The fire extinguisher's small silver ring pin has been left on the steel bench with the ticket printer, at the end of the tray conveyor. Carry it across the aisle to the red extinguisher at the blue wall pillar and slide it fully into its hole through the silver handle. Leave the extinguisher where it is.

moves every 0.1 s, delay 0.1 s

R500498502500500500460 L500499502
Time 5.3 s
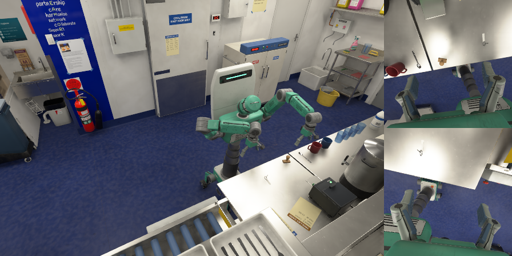C539 R599763510500600500411500454116e518717532 L698755528500600500411500454116e680705612

R503501502500500500460
R507506502500500500460
R514514502
R521522502500501500500
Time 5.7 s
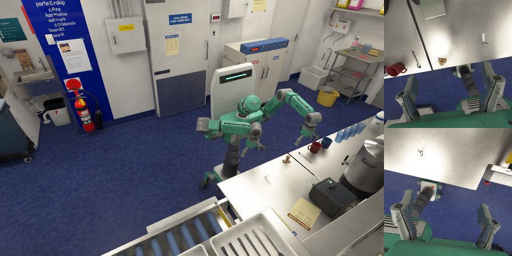C539 R601765510500600500411500454113e519717532 L698755528500600500411500454116e680705612

R528530502500501500460
R532535503499501500460e530506487
R534537503499501500465e532509486
R534537503e534509487
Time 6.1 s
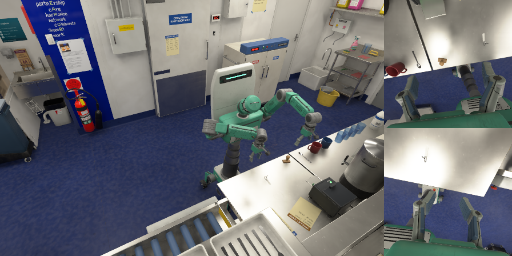C539 R613780510499600500410499455041e529718528 L698755528500600500411500454116e680705612

R534537503e535510488
R534536503500501499500
R534537503
R534537502
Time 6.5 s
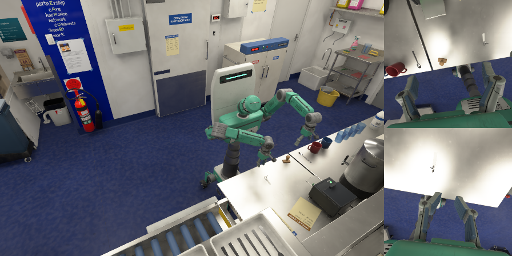C539 R628796511499600500410499457031e544722524 L698755528500600500411500454116e680705612

R532535502499501499500e536518491
R529531502
R522524502
R514515502
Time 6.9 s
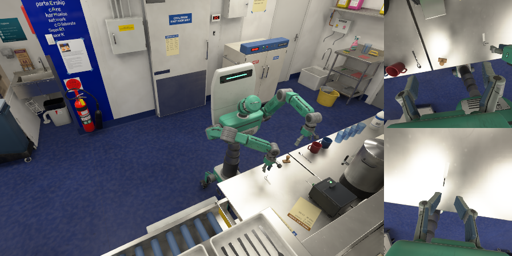C539 R641812511499600500410499457031e560728521 L698755528500600500411500454116e680705612

R507506501
R502501501
hold
hold
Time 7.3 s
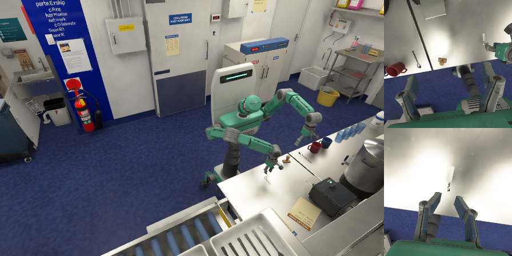C539 R644815511500600500410500457031e565731520 L698755529500600500411500454116e680705612

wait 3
R499497501
hold
hold
R499499502
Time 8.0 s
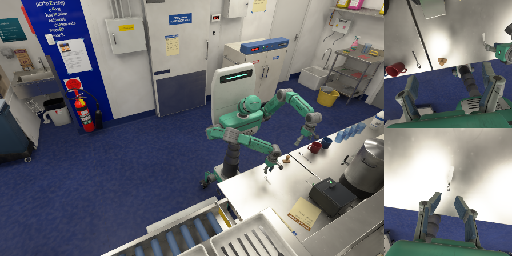C539 R644814511500600500410500457031e564730520 L698755529500600500411500454116e680705612

R499504501
R499510501500499500500
R499518501501497500500
R499524501501497500500e505515491
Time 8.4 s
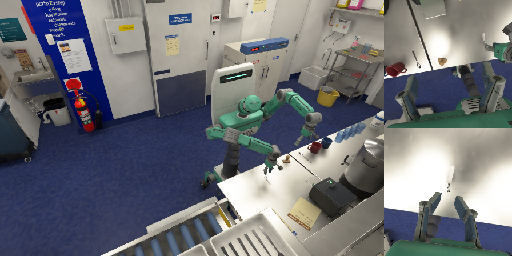C539 R643818511500600500410500456031e565731520 L698755529500600500411500454116e680705612

R499524501500498500500e505515492
R499520501e505512494
R499515501
R499511502
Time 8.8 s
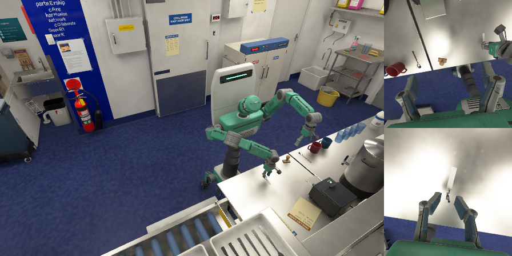C539 R643828511500600500411500454031e567736517 L698755528500600500411500454116e680705612

R499506501
R500501501
hold
R500498501500500500469
hold
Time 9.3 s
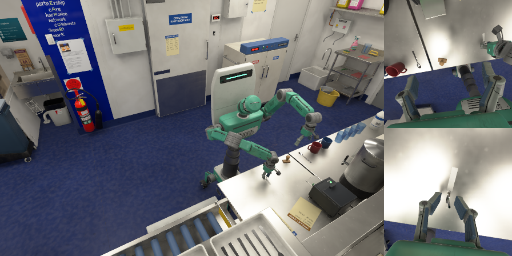C539 R643831511500600500411500454031e568737517 L698755529500600500411500454116e680705612

hold
hold
hold
hold
hold
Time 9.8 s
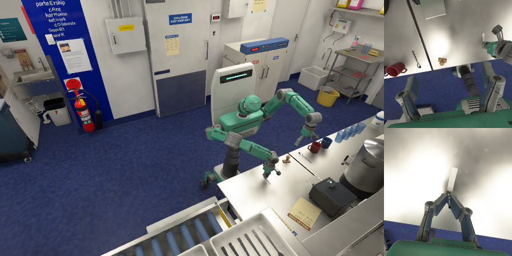C539 R643831511500600501411500454004e568737517 L698755529500600500411500454116e680705612

hold
R499492501 L499500502498500502460
R499484501500500499500 L497502502497500505460
R501472502501500498500 L496504503495500509460
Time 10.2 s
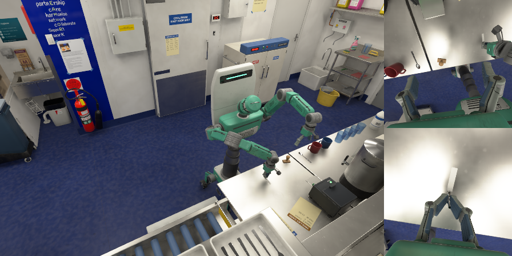C539 R643829511500600500411500454004e567737517 L698756529498600499411497454116e681704613

R502463504502500496500e485493500 L495506503494500512500
R505464505505500491500e478497495 L494508503493500514500
R506471506508500486500e474503491 L492509503492500516460
R508477506509500484500e473508489 L492510502491500516460
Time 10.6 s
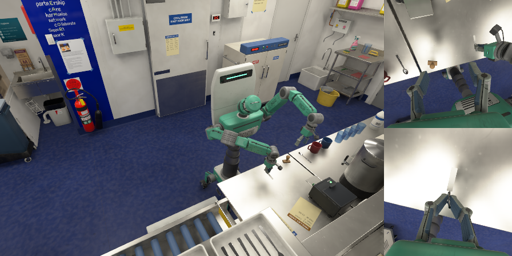C539 R645815513510599506412512454004e561733517 L696759529480597490413477455076e688703618

R508481506508500483500e474512488 L492510503491500516460
R508484506508500483500 L492509503491500517460
R508485507509500483500 L492509503491500517472
R508485507509500484500 L493510503491500516500
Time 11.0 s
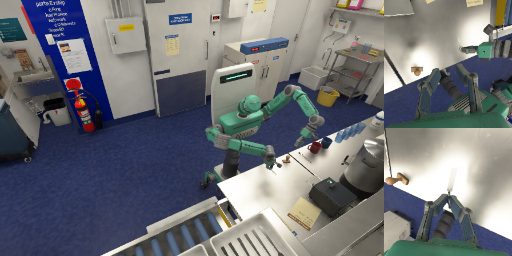C539 R648807515534592518418539458004e549737513 L692764530456587477422451460031e700704625

R508485507509500484500 L493510503491500516500
R508485506508500484500 L493509504491500517500
R507485507509500483500 L493509504492500517500
R507485507509499483500 L493509503492500517500
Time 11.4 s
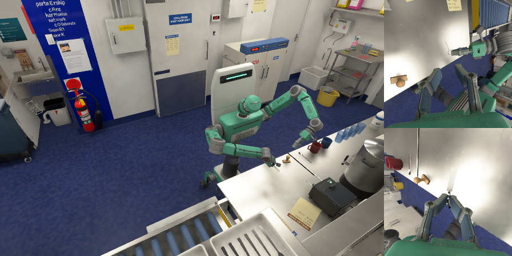C539 R652801517555579528430562464004e540743509 L689769531437570467438429468030e715709631

R507485506508499483500e486531488 L492509503491500516500
R508485506508500484500e488532489 L492509503491500516500
R507485506509500484500 L493509504491500517500
R507485507509500483500 L493509504491500517500
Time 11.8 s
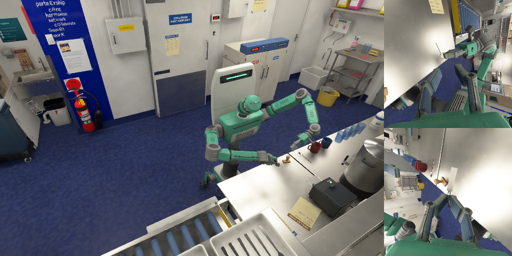C539 R656795520572559537448581473004e533755504 L686774532422548460457412478030e730719635

R507485507509500483500 L493509504491500517500
R507485506509500483500 L493509503492500516500
R507485506509500484500 L493509503492500516500
R506485506509500484500 L493508503492500515500
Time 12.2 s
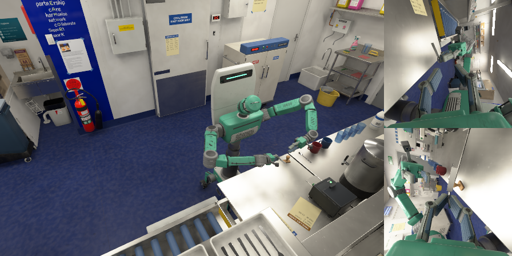C539 R659789522583534543470594484004e529768501 L683778533413522455480402490030e744735636

R506484506508500483500 L494506503493500513500
R505486506508500484500 L495504503495500510500
R504488505507500487500 L496503502496500507500
R503490504505500490500
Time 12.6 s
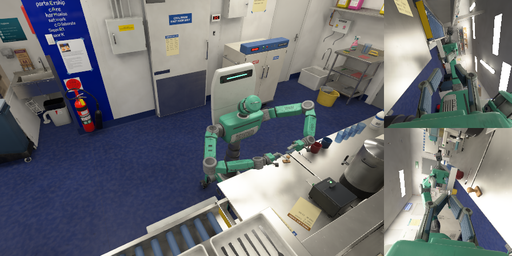C539 R662784524588509546492600496004e529784500 L681781534411502454498400499030e751750636

R502493503503500493500
R500496502
hold
R499498501 L499498501
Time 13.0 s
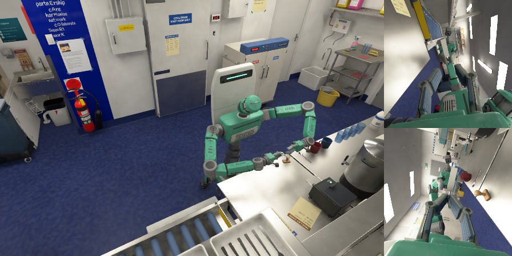C539 R663782525589500546500600500004e531793500 L681782534411500454500400500030e752752636

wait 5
L498498501
L497497502
hold
hold
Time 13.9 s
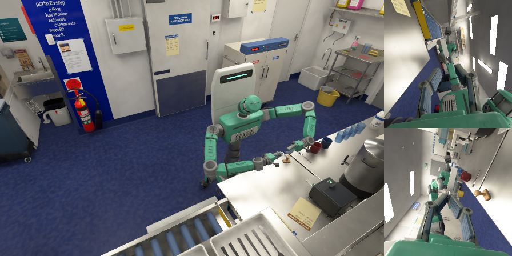C539 R663782525589500546500600500004e531793500 L681781534411500454500400500030e752752636

hold
L495499498
L490499495
L485499493
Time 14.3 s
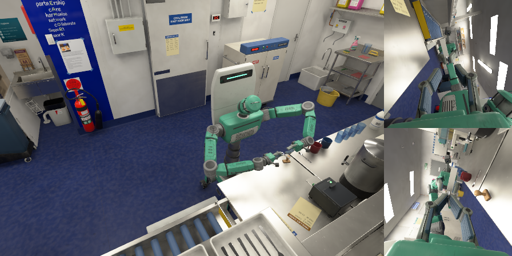C539 R663782525589500546500600499004e531793500 L680781533411500454500400500030e752752635

L482499491499501500500
L482500492
L484499493500500500500
L487498495
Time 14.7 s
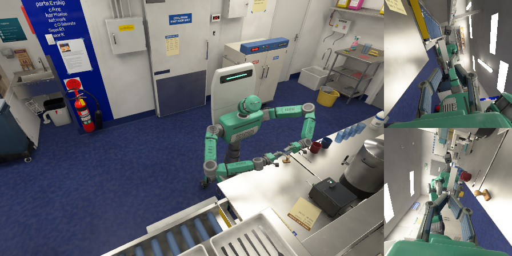C539 R663782525589500546500600500004e531793500 L673782530411500455500400501030e750752629

L490498497
L494499498
hold
hold
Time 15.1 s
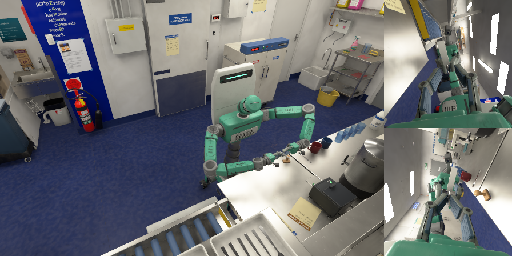C539 R663782525589500546500600500004e531793500 L670782528411500455500400500030e749752626

L499498502500500500469
hold
hold
hold
hold
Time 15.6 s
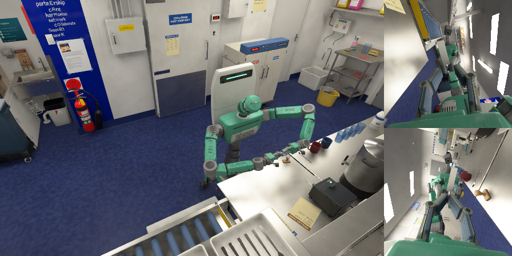C539 R663782525589500546500600500004e531793500 L670782528411500455500400500019e749752626

hold
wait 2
R499499501500500500525
hold
hold
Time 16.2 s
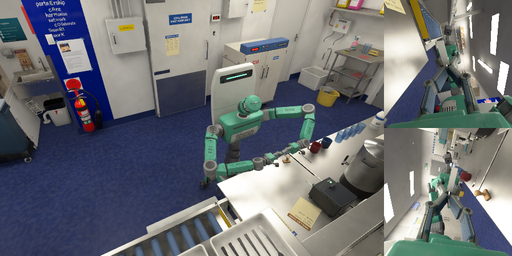C539 R663782525589500546500600500004e531793500 L670782528411500455500400500004e749752626

hold
R499498501
hold
R496498500 L503499502
R491498497 L508499505
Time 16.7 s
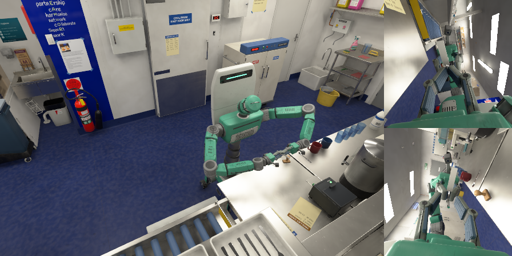C539 R663782525589500546500600500031e531792500 L670782528411500455500400500004e749752627

R482499492 L516499509500500498500
R471499486 L526500514501500495500
R463499483498500503500e469500506 L530501514502500490500
R461500483495499508500 L526503511503500485500
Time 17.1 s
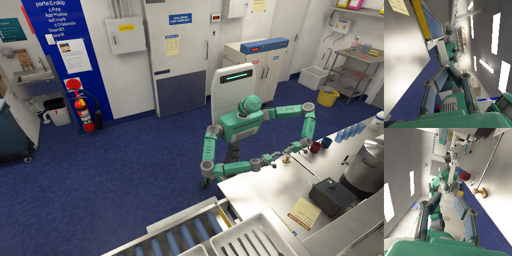C539 R656782521589500546500600500031e524793501 L677782531411503454497400500004e751751632

R464501485492499513500 L522504508504501482500
R471501489491499515500 L520505506505501482500
R477501492491499516500 L521505506505500482500
R480502493491499516500 L521505507504500481500
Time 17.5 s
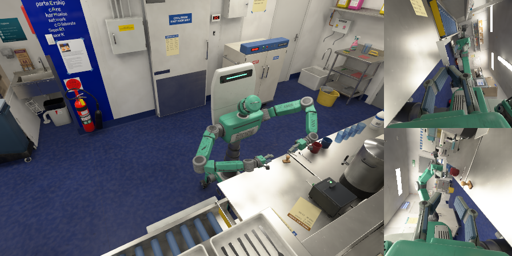C539 R641782515587519546484598490031e511783504 L688784535414526456474404495004e747740638

R480501493490499516500 L521505506504500481500
R479501493490499516500e497478504 L521505506504500481500
R479501492490499516500 L521505507505500482500
R479502493491499515500 L521504507505500482500e477475495
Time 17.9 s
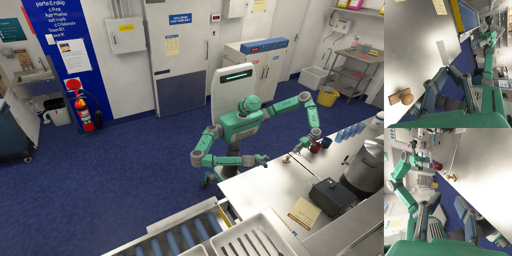C539 R632784511579545542462589476031e507771507 L698787538425551458448415489004e740728640

R480500493491499515500 L521504506504500482500
R479501493490499516500 L520504507504501482500
R479501493490499516500 L521505507504501482500
R479501493490499516500 L522504506504500482500
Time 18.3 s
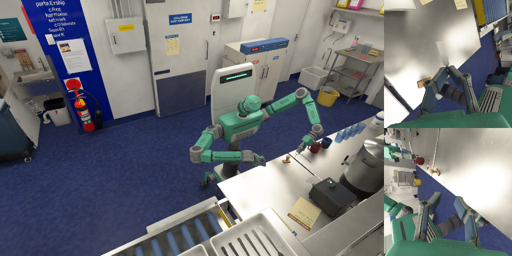C539 R622785507563570534441572463031e507760509 L708790540443573463426435484004e728717639

R480501493491499516500 L522504506504500482500
R480501493491499516500e507488501 L522504507504500481500
R480500493491499515500e506490501 L520504507504500482500
R481500494491499513500e505489502 L518503507504500484500
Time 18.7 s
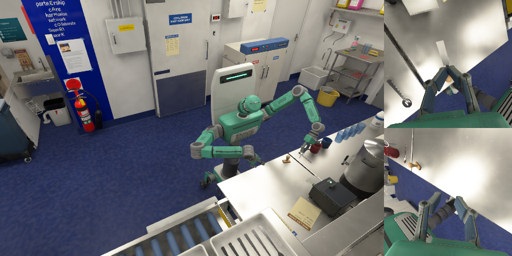C539 R614786504547585526428553455031e508755510 L717792542463586467413455482004e721711637

R485500496493500511500e506489502 L515502505503500488500
R491500498495500508500e505492501 L511501504502500491500
R496499499 L506500503501500495500
R498499500499500502500 L502499502
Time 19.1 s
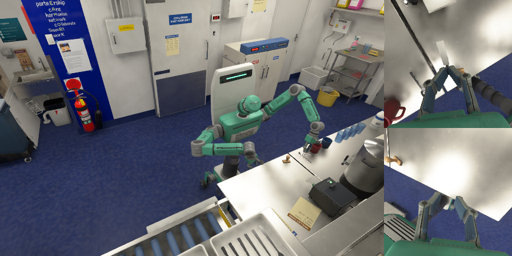C539 R608786501532593517421536450031e509751511 L724794544480593471406473480004e714707635

hold
hold
L500499501500500500500
hold
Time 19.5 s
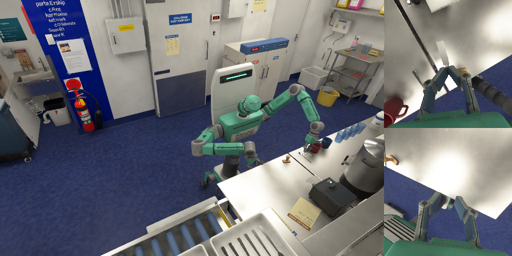C539 R607787501531594516421534450031e509751511 L724794544481594471405475480004e713707635

hold
R501498502 L500499502
hold
R500499502
hold
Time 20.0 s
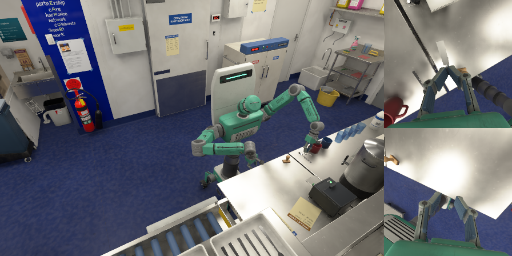C539 R608787501531594516421534449031e510751511 L724794544481594471405475480004e713707634

L500499501
hold
B498497497
B495491492
B491484485
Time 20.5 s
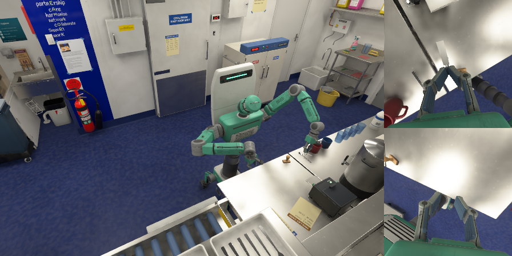C539 R606787502530594516420534450031e509751512 L724794544481594471405475481004e713707634

B487478479
B483473474
B479467468
B476462463
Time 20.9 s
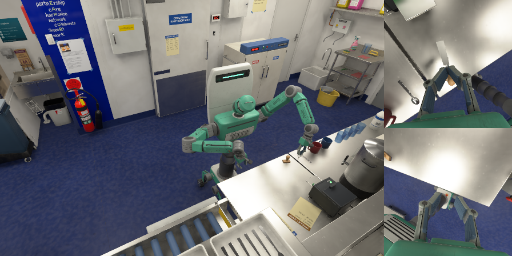C539 R586787503531594514417534455031e491751519 L706794537479594473404475487004e702706628

B472458458
B469454454
B467451450
B465447447
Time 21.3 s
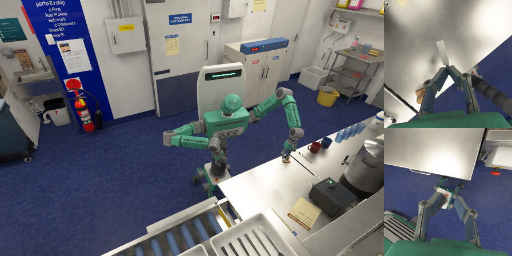C539 R547787509533594509412534467031e457751536 L670794527476594476403475500004e680706619

B463444444
B462442442
B460441441
B460440440
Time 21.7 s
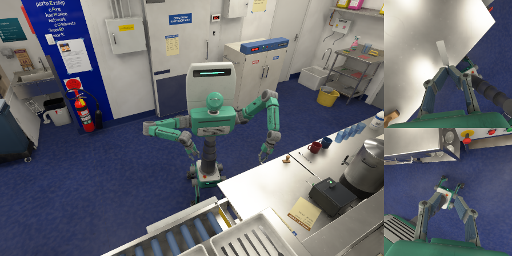C539 R498787524534594504408534482031e416751565 L623794521472594480405475516004e649707610

B460440439
B460441440
B460442442
B462443443
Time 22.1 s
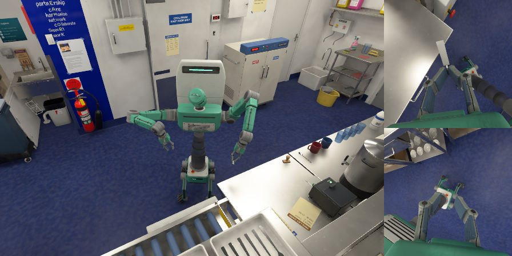C539 R450787550535594497406535499031e377751605 L572794524469594486409475533004e614707607

B464446445
B466449448
B468452452
B471455456
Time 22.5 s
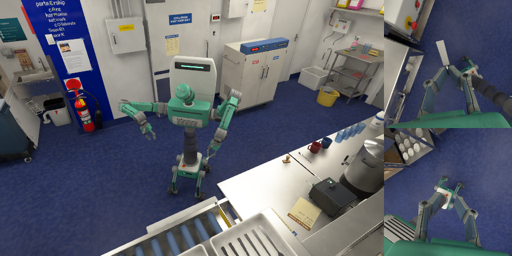C539 R411787580534594492407535514031e348751647 L527794535467594491416475548004e583707609

B474460460
B478465465
B481471471
B485476476
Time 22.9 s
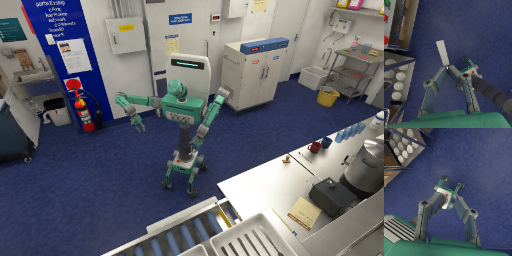C539 R387787605533594488410535525031e331750680 L497794546466594495422475557004e560707614

B489482482
B493488488
B496494494
B501497496
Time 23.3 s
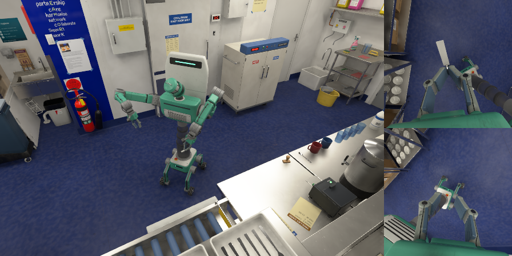C539 R378787616532594486411535529031e325750696 L485794552466594496425475561004e549707617

B506494492
B510488483
B514481474
B519475466
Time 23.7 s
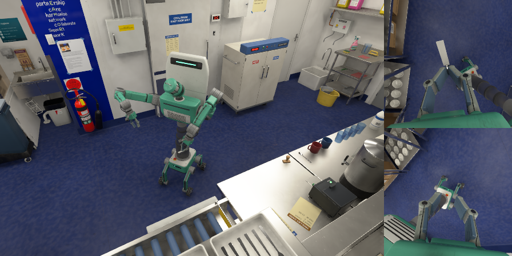C539 R373786617530594486412534533031e322750701 L478794550465594498427474563004e543707615

B523469459
B527464452
B530460445
B532457439
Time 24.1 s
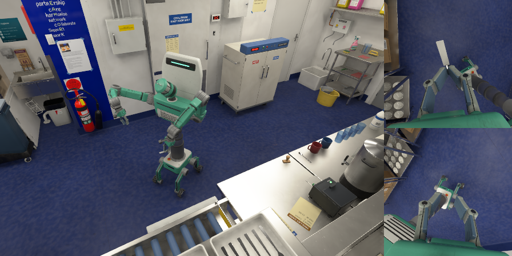C539 R344787628529594481417534544031e307751717 L440794548466594502436475573004e516706604

B534453433
B537449429
B539446425
B540444422
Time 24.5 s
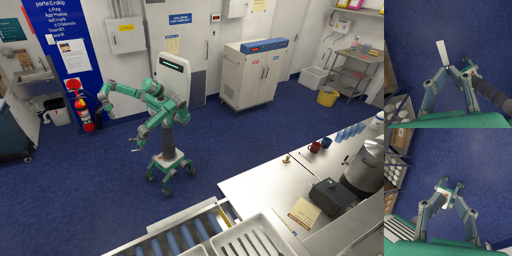C539 R307786651524594476428534560031e289751745 L384794553467594509452475584004e472706593

B541442421
B542441420
B541441419
B541442420
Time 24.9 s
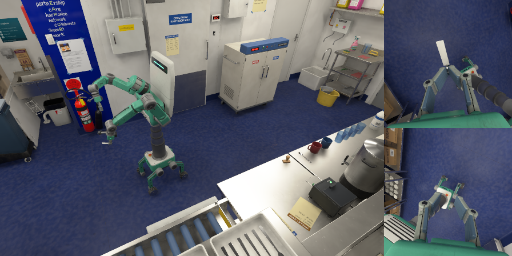C539 R266787693517594470447534577031e272751793 L313794578471594518477475594004e402706593

B540443422
B539445425
B537448428
B535451432
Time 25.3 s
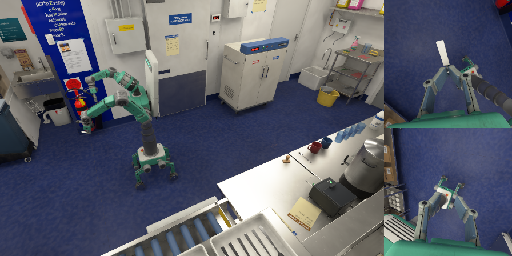C539 R243787731511594467463535586031e270751822 L266794608475594523496475597004e363707603

B533455437
B530459443
B527464450
B523469457
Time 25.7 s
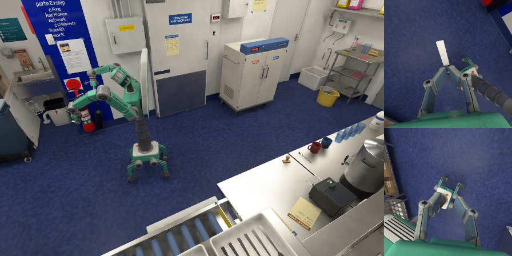C539 R230787769505594465480535592031e273751854 L230794644480594527514475596004e323707622

B519475464
B515481472
B511487480
B506492489
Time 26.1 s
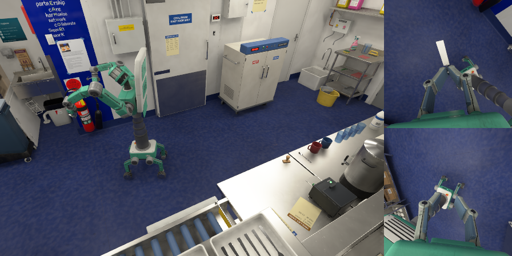C539 R225787791501594465489535593031e277750872 L213794666483594529523475594004e301707635

B503497495
B505501493
B512504486
B519506477
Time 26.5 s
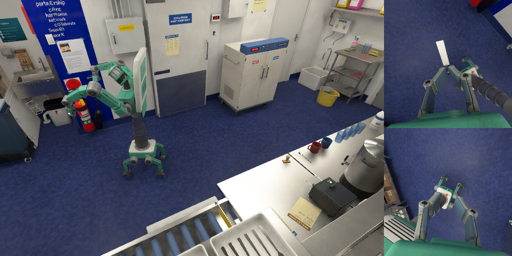C539 R225786794500594465491534594031e278750875 L210794670483594530526475593004e296707638

B527508468
B534509460
B540510453
B545511446
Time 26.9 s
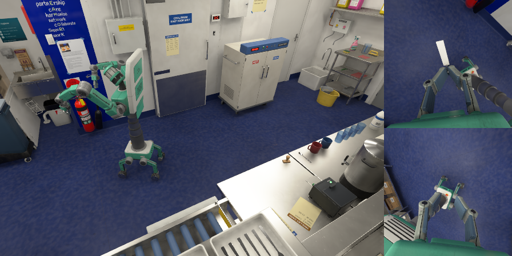C539 R218787802496594466501534594031e280751878 L190794681486594532536475590004e275707640

B551513439
B556514433
B560514428
B563514424
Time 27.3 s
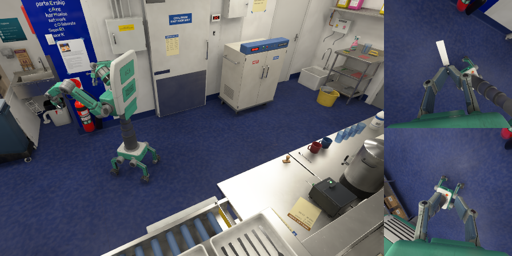C539 R209787819490594467519534592031e284751882 L159794705493594534552475582004e237707649

B566515421
B568516419
B569516418
B569515418
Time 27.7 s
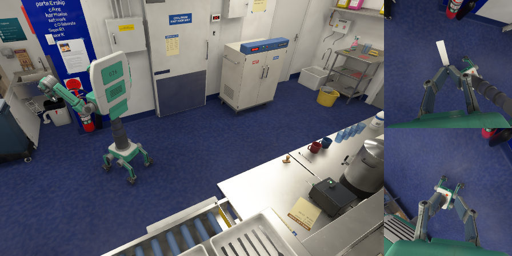C539 R203787842482594470540534585031e291751886 L126794744501594534570475567004e190707670

B568515419
B567515420
B565515423
B562514426
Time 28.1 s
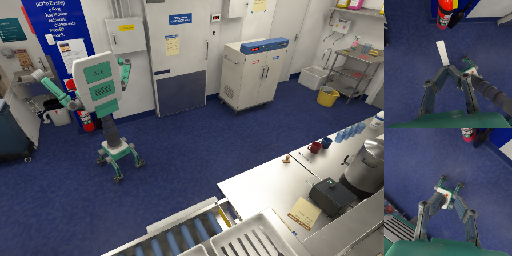C539 R202787867476594475560534572031e298751888 L104794790509594533584475548004e148707704

B557514430
B553513436
B548512442
B543511449
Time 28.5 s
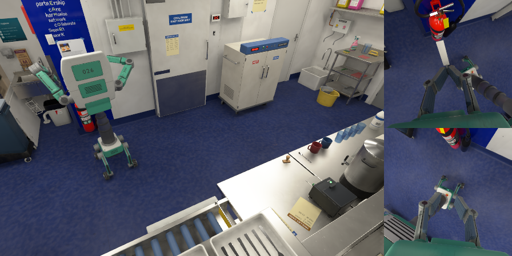C539 R206787888471594481573534559031e305751888 L095794833516594530592475530004e119707740

B536510456
B530508464
B523506472
B516504480
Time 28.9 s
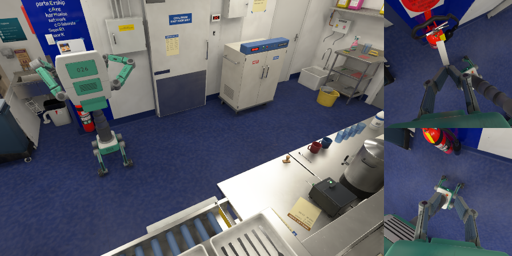C539 R211787900469594485580534549031e309751888 L093794859520594528595475518004e104707767

B508503489
hold
hold
hold
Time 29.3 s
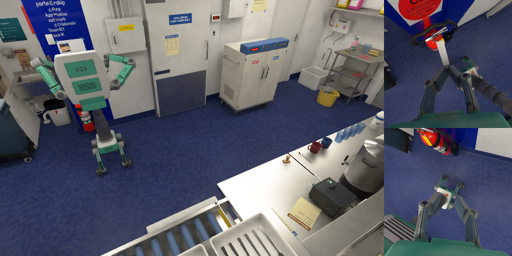C539 R213787902469594486581534547031e310751888 L094794865520594528596475515004e101707774

hold
hold
hold
hold
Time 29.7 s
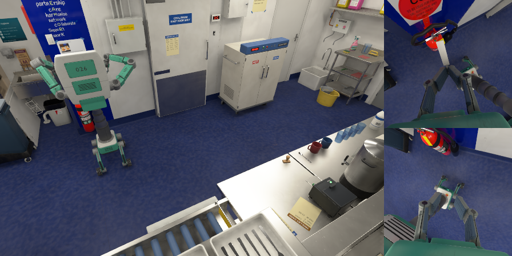C539 R212787902469594485581534547031e310751888 L094794865520594528596475515004e101707774

L501504499502499501500
L502512500504498502500
L503521500507497504500
L504529501510496506500
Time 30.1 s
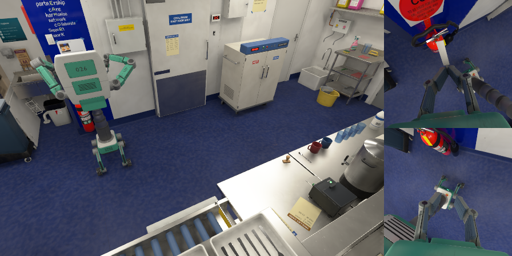C539 R213787902469594485581534547031e310751888 L094798865518593532596476516004e101707774

L506536502513495507500
L507541502515494508500
L507544502515494509500
L506544502515494509500
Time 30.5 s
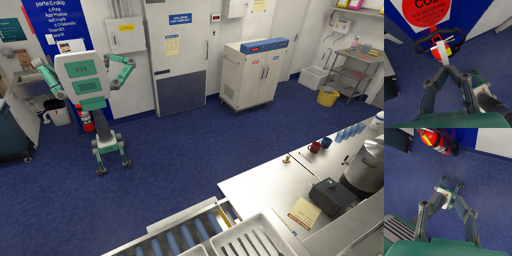C539 R212787902469594485581534547031e310751888 L097815866505586550597483520004e101707778

L507544502515494508500
L507543502515494508500
L507543502515494508500
L506543502515494508500
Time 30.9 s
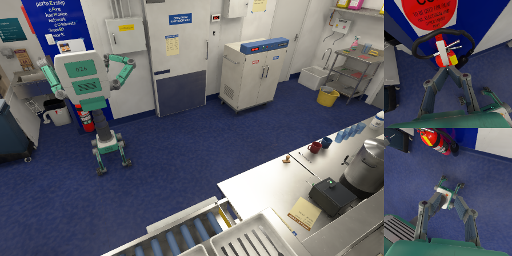C539 R213787902469594486581534547031e310751888 L100834868490573568596490525004e102715794

L506543502515494509500
L506543502515494509500
L507542502516494509500
L507542502516494508500
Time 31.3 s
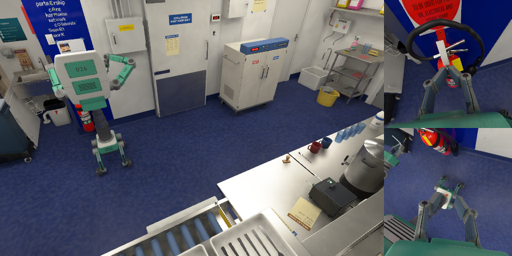C539 R213787902469594486581534547031e310751888 L102854869475555580595496532004e101737816

L506543502515494508500
L506542502515494509500
L505538502514494508500
L503533504512495507500
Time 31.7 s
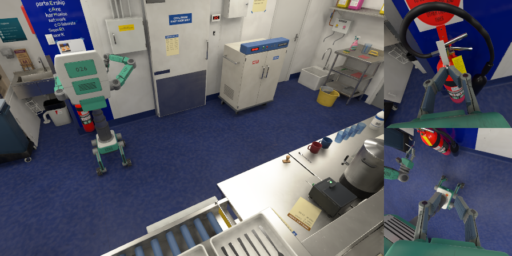C539 R213787902469594485581534547031e310751888 L106873871462532587592499540004e104769831

L500524508509497505500
L496515512506498503500
L493507515
L492502516
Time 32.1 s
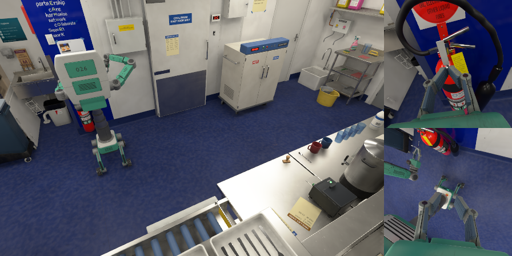C539 R213787902469594485581534547031e310751888 L105882875457519588590500544004e107790834

L491500516500500500500
L491499515
L492499513
L493499511
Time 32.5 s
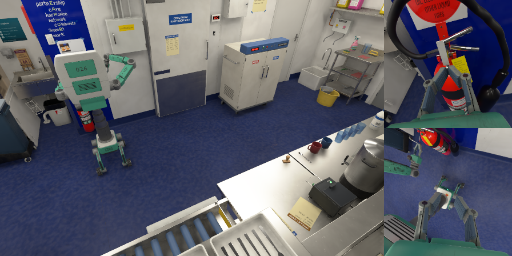C539 R213787902469594485581534547031e310751888 L101883882457519588590500544004e107790834

hold
hold
L500498499
hold
hold
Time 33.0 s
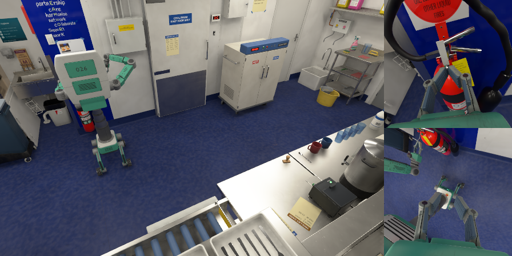C539 R213787902469594485581534547031e310751888 L100883885457519588590500544004e107790834

hold
L497498504
L495497509
L493496512
L493497513
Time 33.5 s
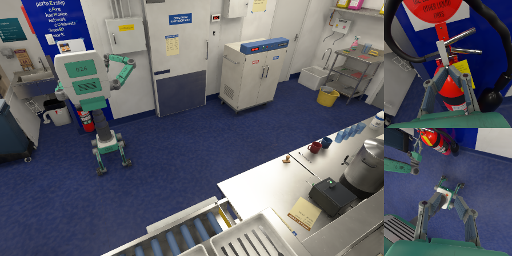C539 R213787902469594485581534547031e310751888 L099883888457519588590500544004e107789834

L493498512
L494498511
L494498509
L495499507
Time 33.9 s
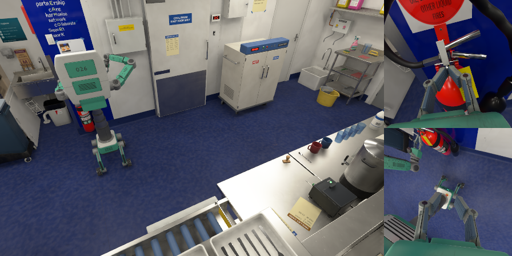C539 R213787902469594485581534547031e310751888 L096882893457519588590500544004e107789834

L496499506
L497499505
hold
hold
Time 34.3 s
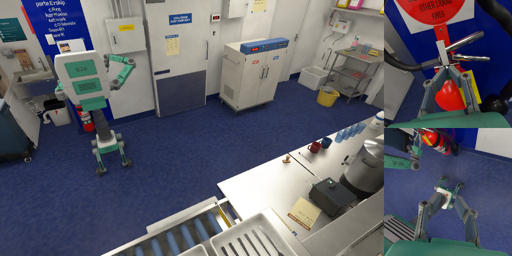C539 R213787902469594486581534547031e310751888 L095883895457519588590500544004e107789834

hold
L499498502
L500498500
L500498498
L501498497
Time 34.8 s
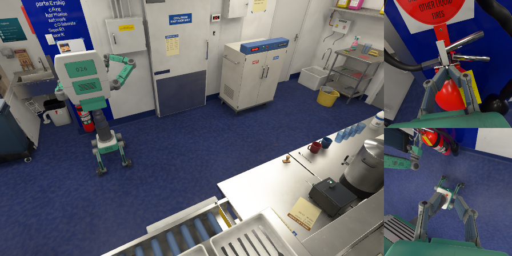C539 R213787902469594485581534547031e310751888 L095883895457519588590500544004e107789834

hold
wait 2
L501498498
L500498499501500500525
hold
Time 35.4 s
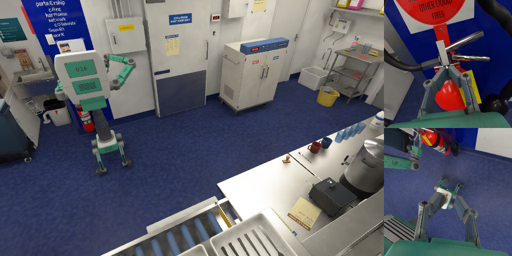C539 R213787902469594485581534547031e310751888 L095883895457519588590500544004e107789834

hold
hold
hold
hold
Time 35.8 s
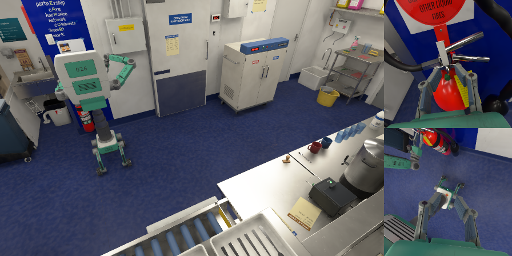C539 R213787902469594485581534547031e310751888 L095882895457519588590500544031e107789834

hold
L502498494
L505497489
L509496482
L512496475
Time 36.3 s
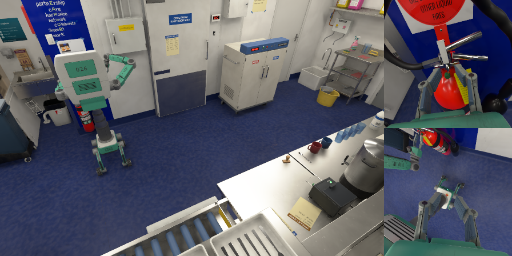C539 R213787902469594485581534547031e310751888 L096882893457519588590500544031e107789834

L516495467e498500499
L519494462
L518494462
L517494466
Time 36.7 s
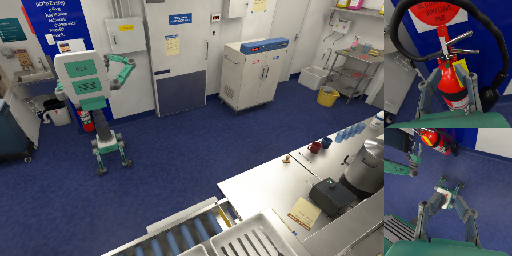C539 R213787902469594485581534547031e310750888 L103880880457519588590500544031e107788833

L512495475
L507497484
L503498492
hold
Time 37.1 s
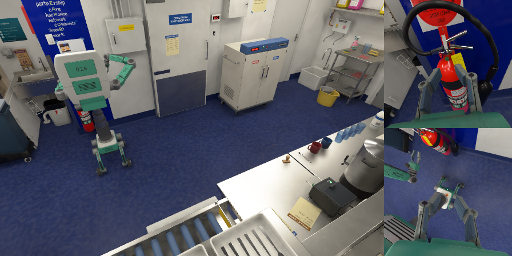C539 R213787902469594485581534547031e310750888 L108879869457519588590500544031e107789834

hold
hold
hold
hold
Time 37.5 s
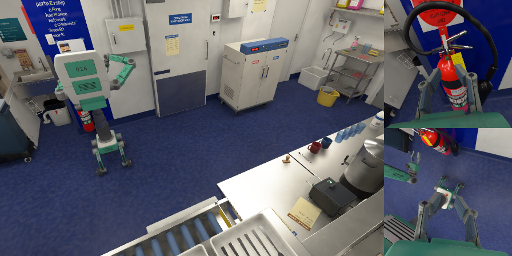C539 R213787902469594485581534547031e310750888 L109879868457518588590500544031e107789834

hold
hold
hold
hold
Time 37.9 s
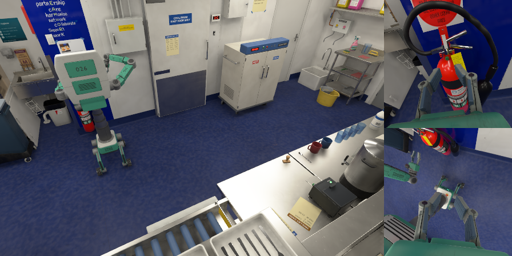C539 R213787902469594485581534547031e310750888 L109879868457518588590500544031e107789834

done
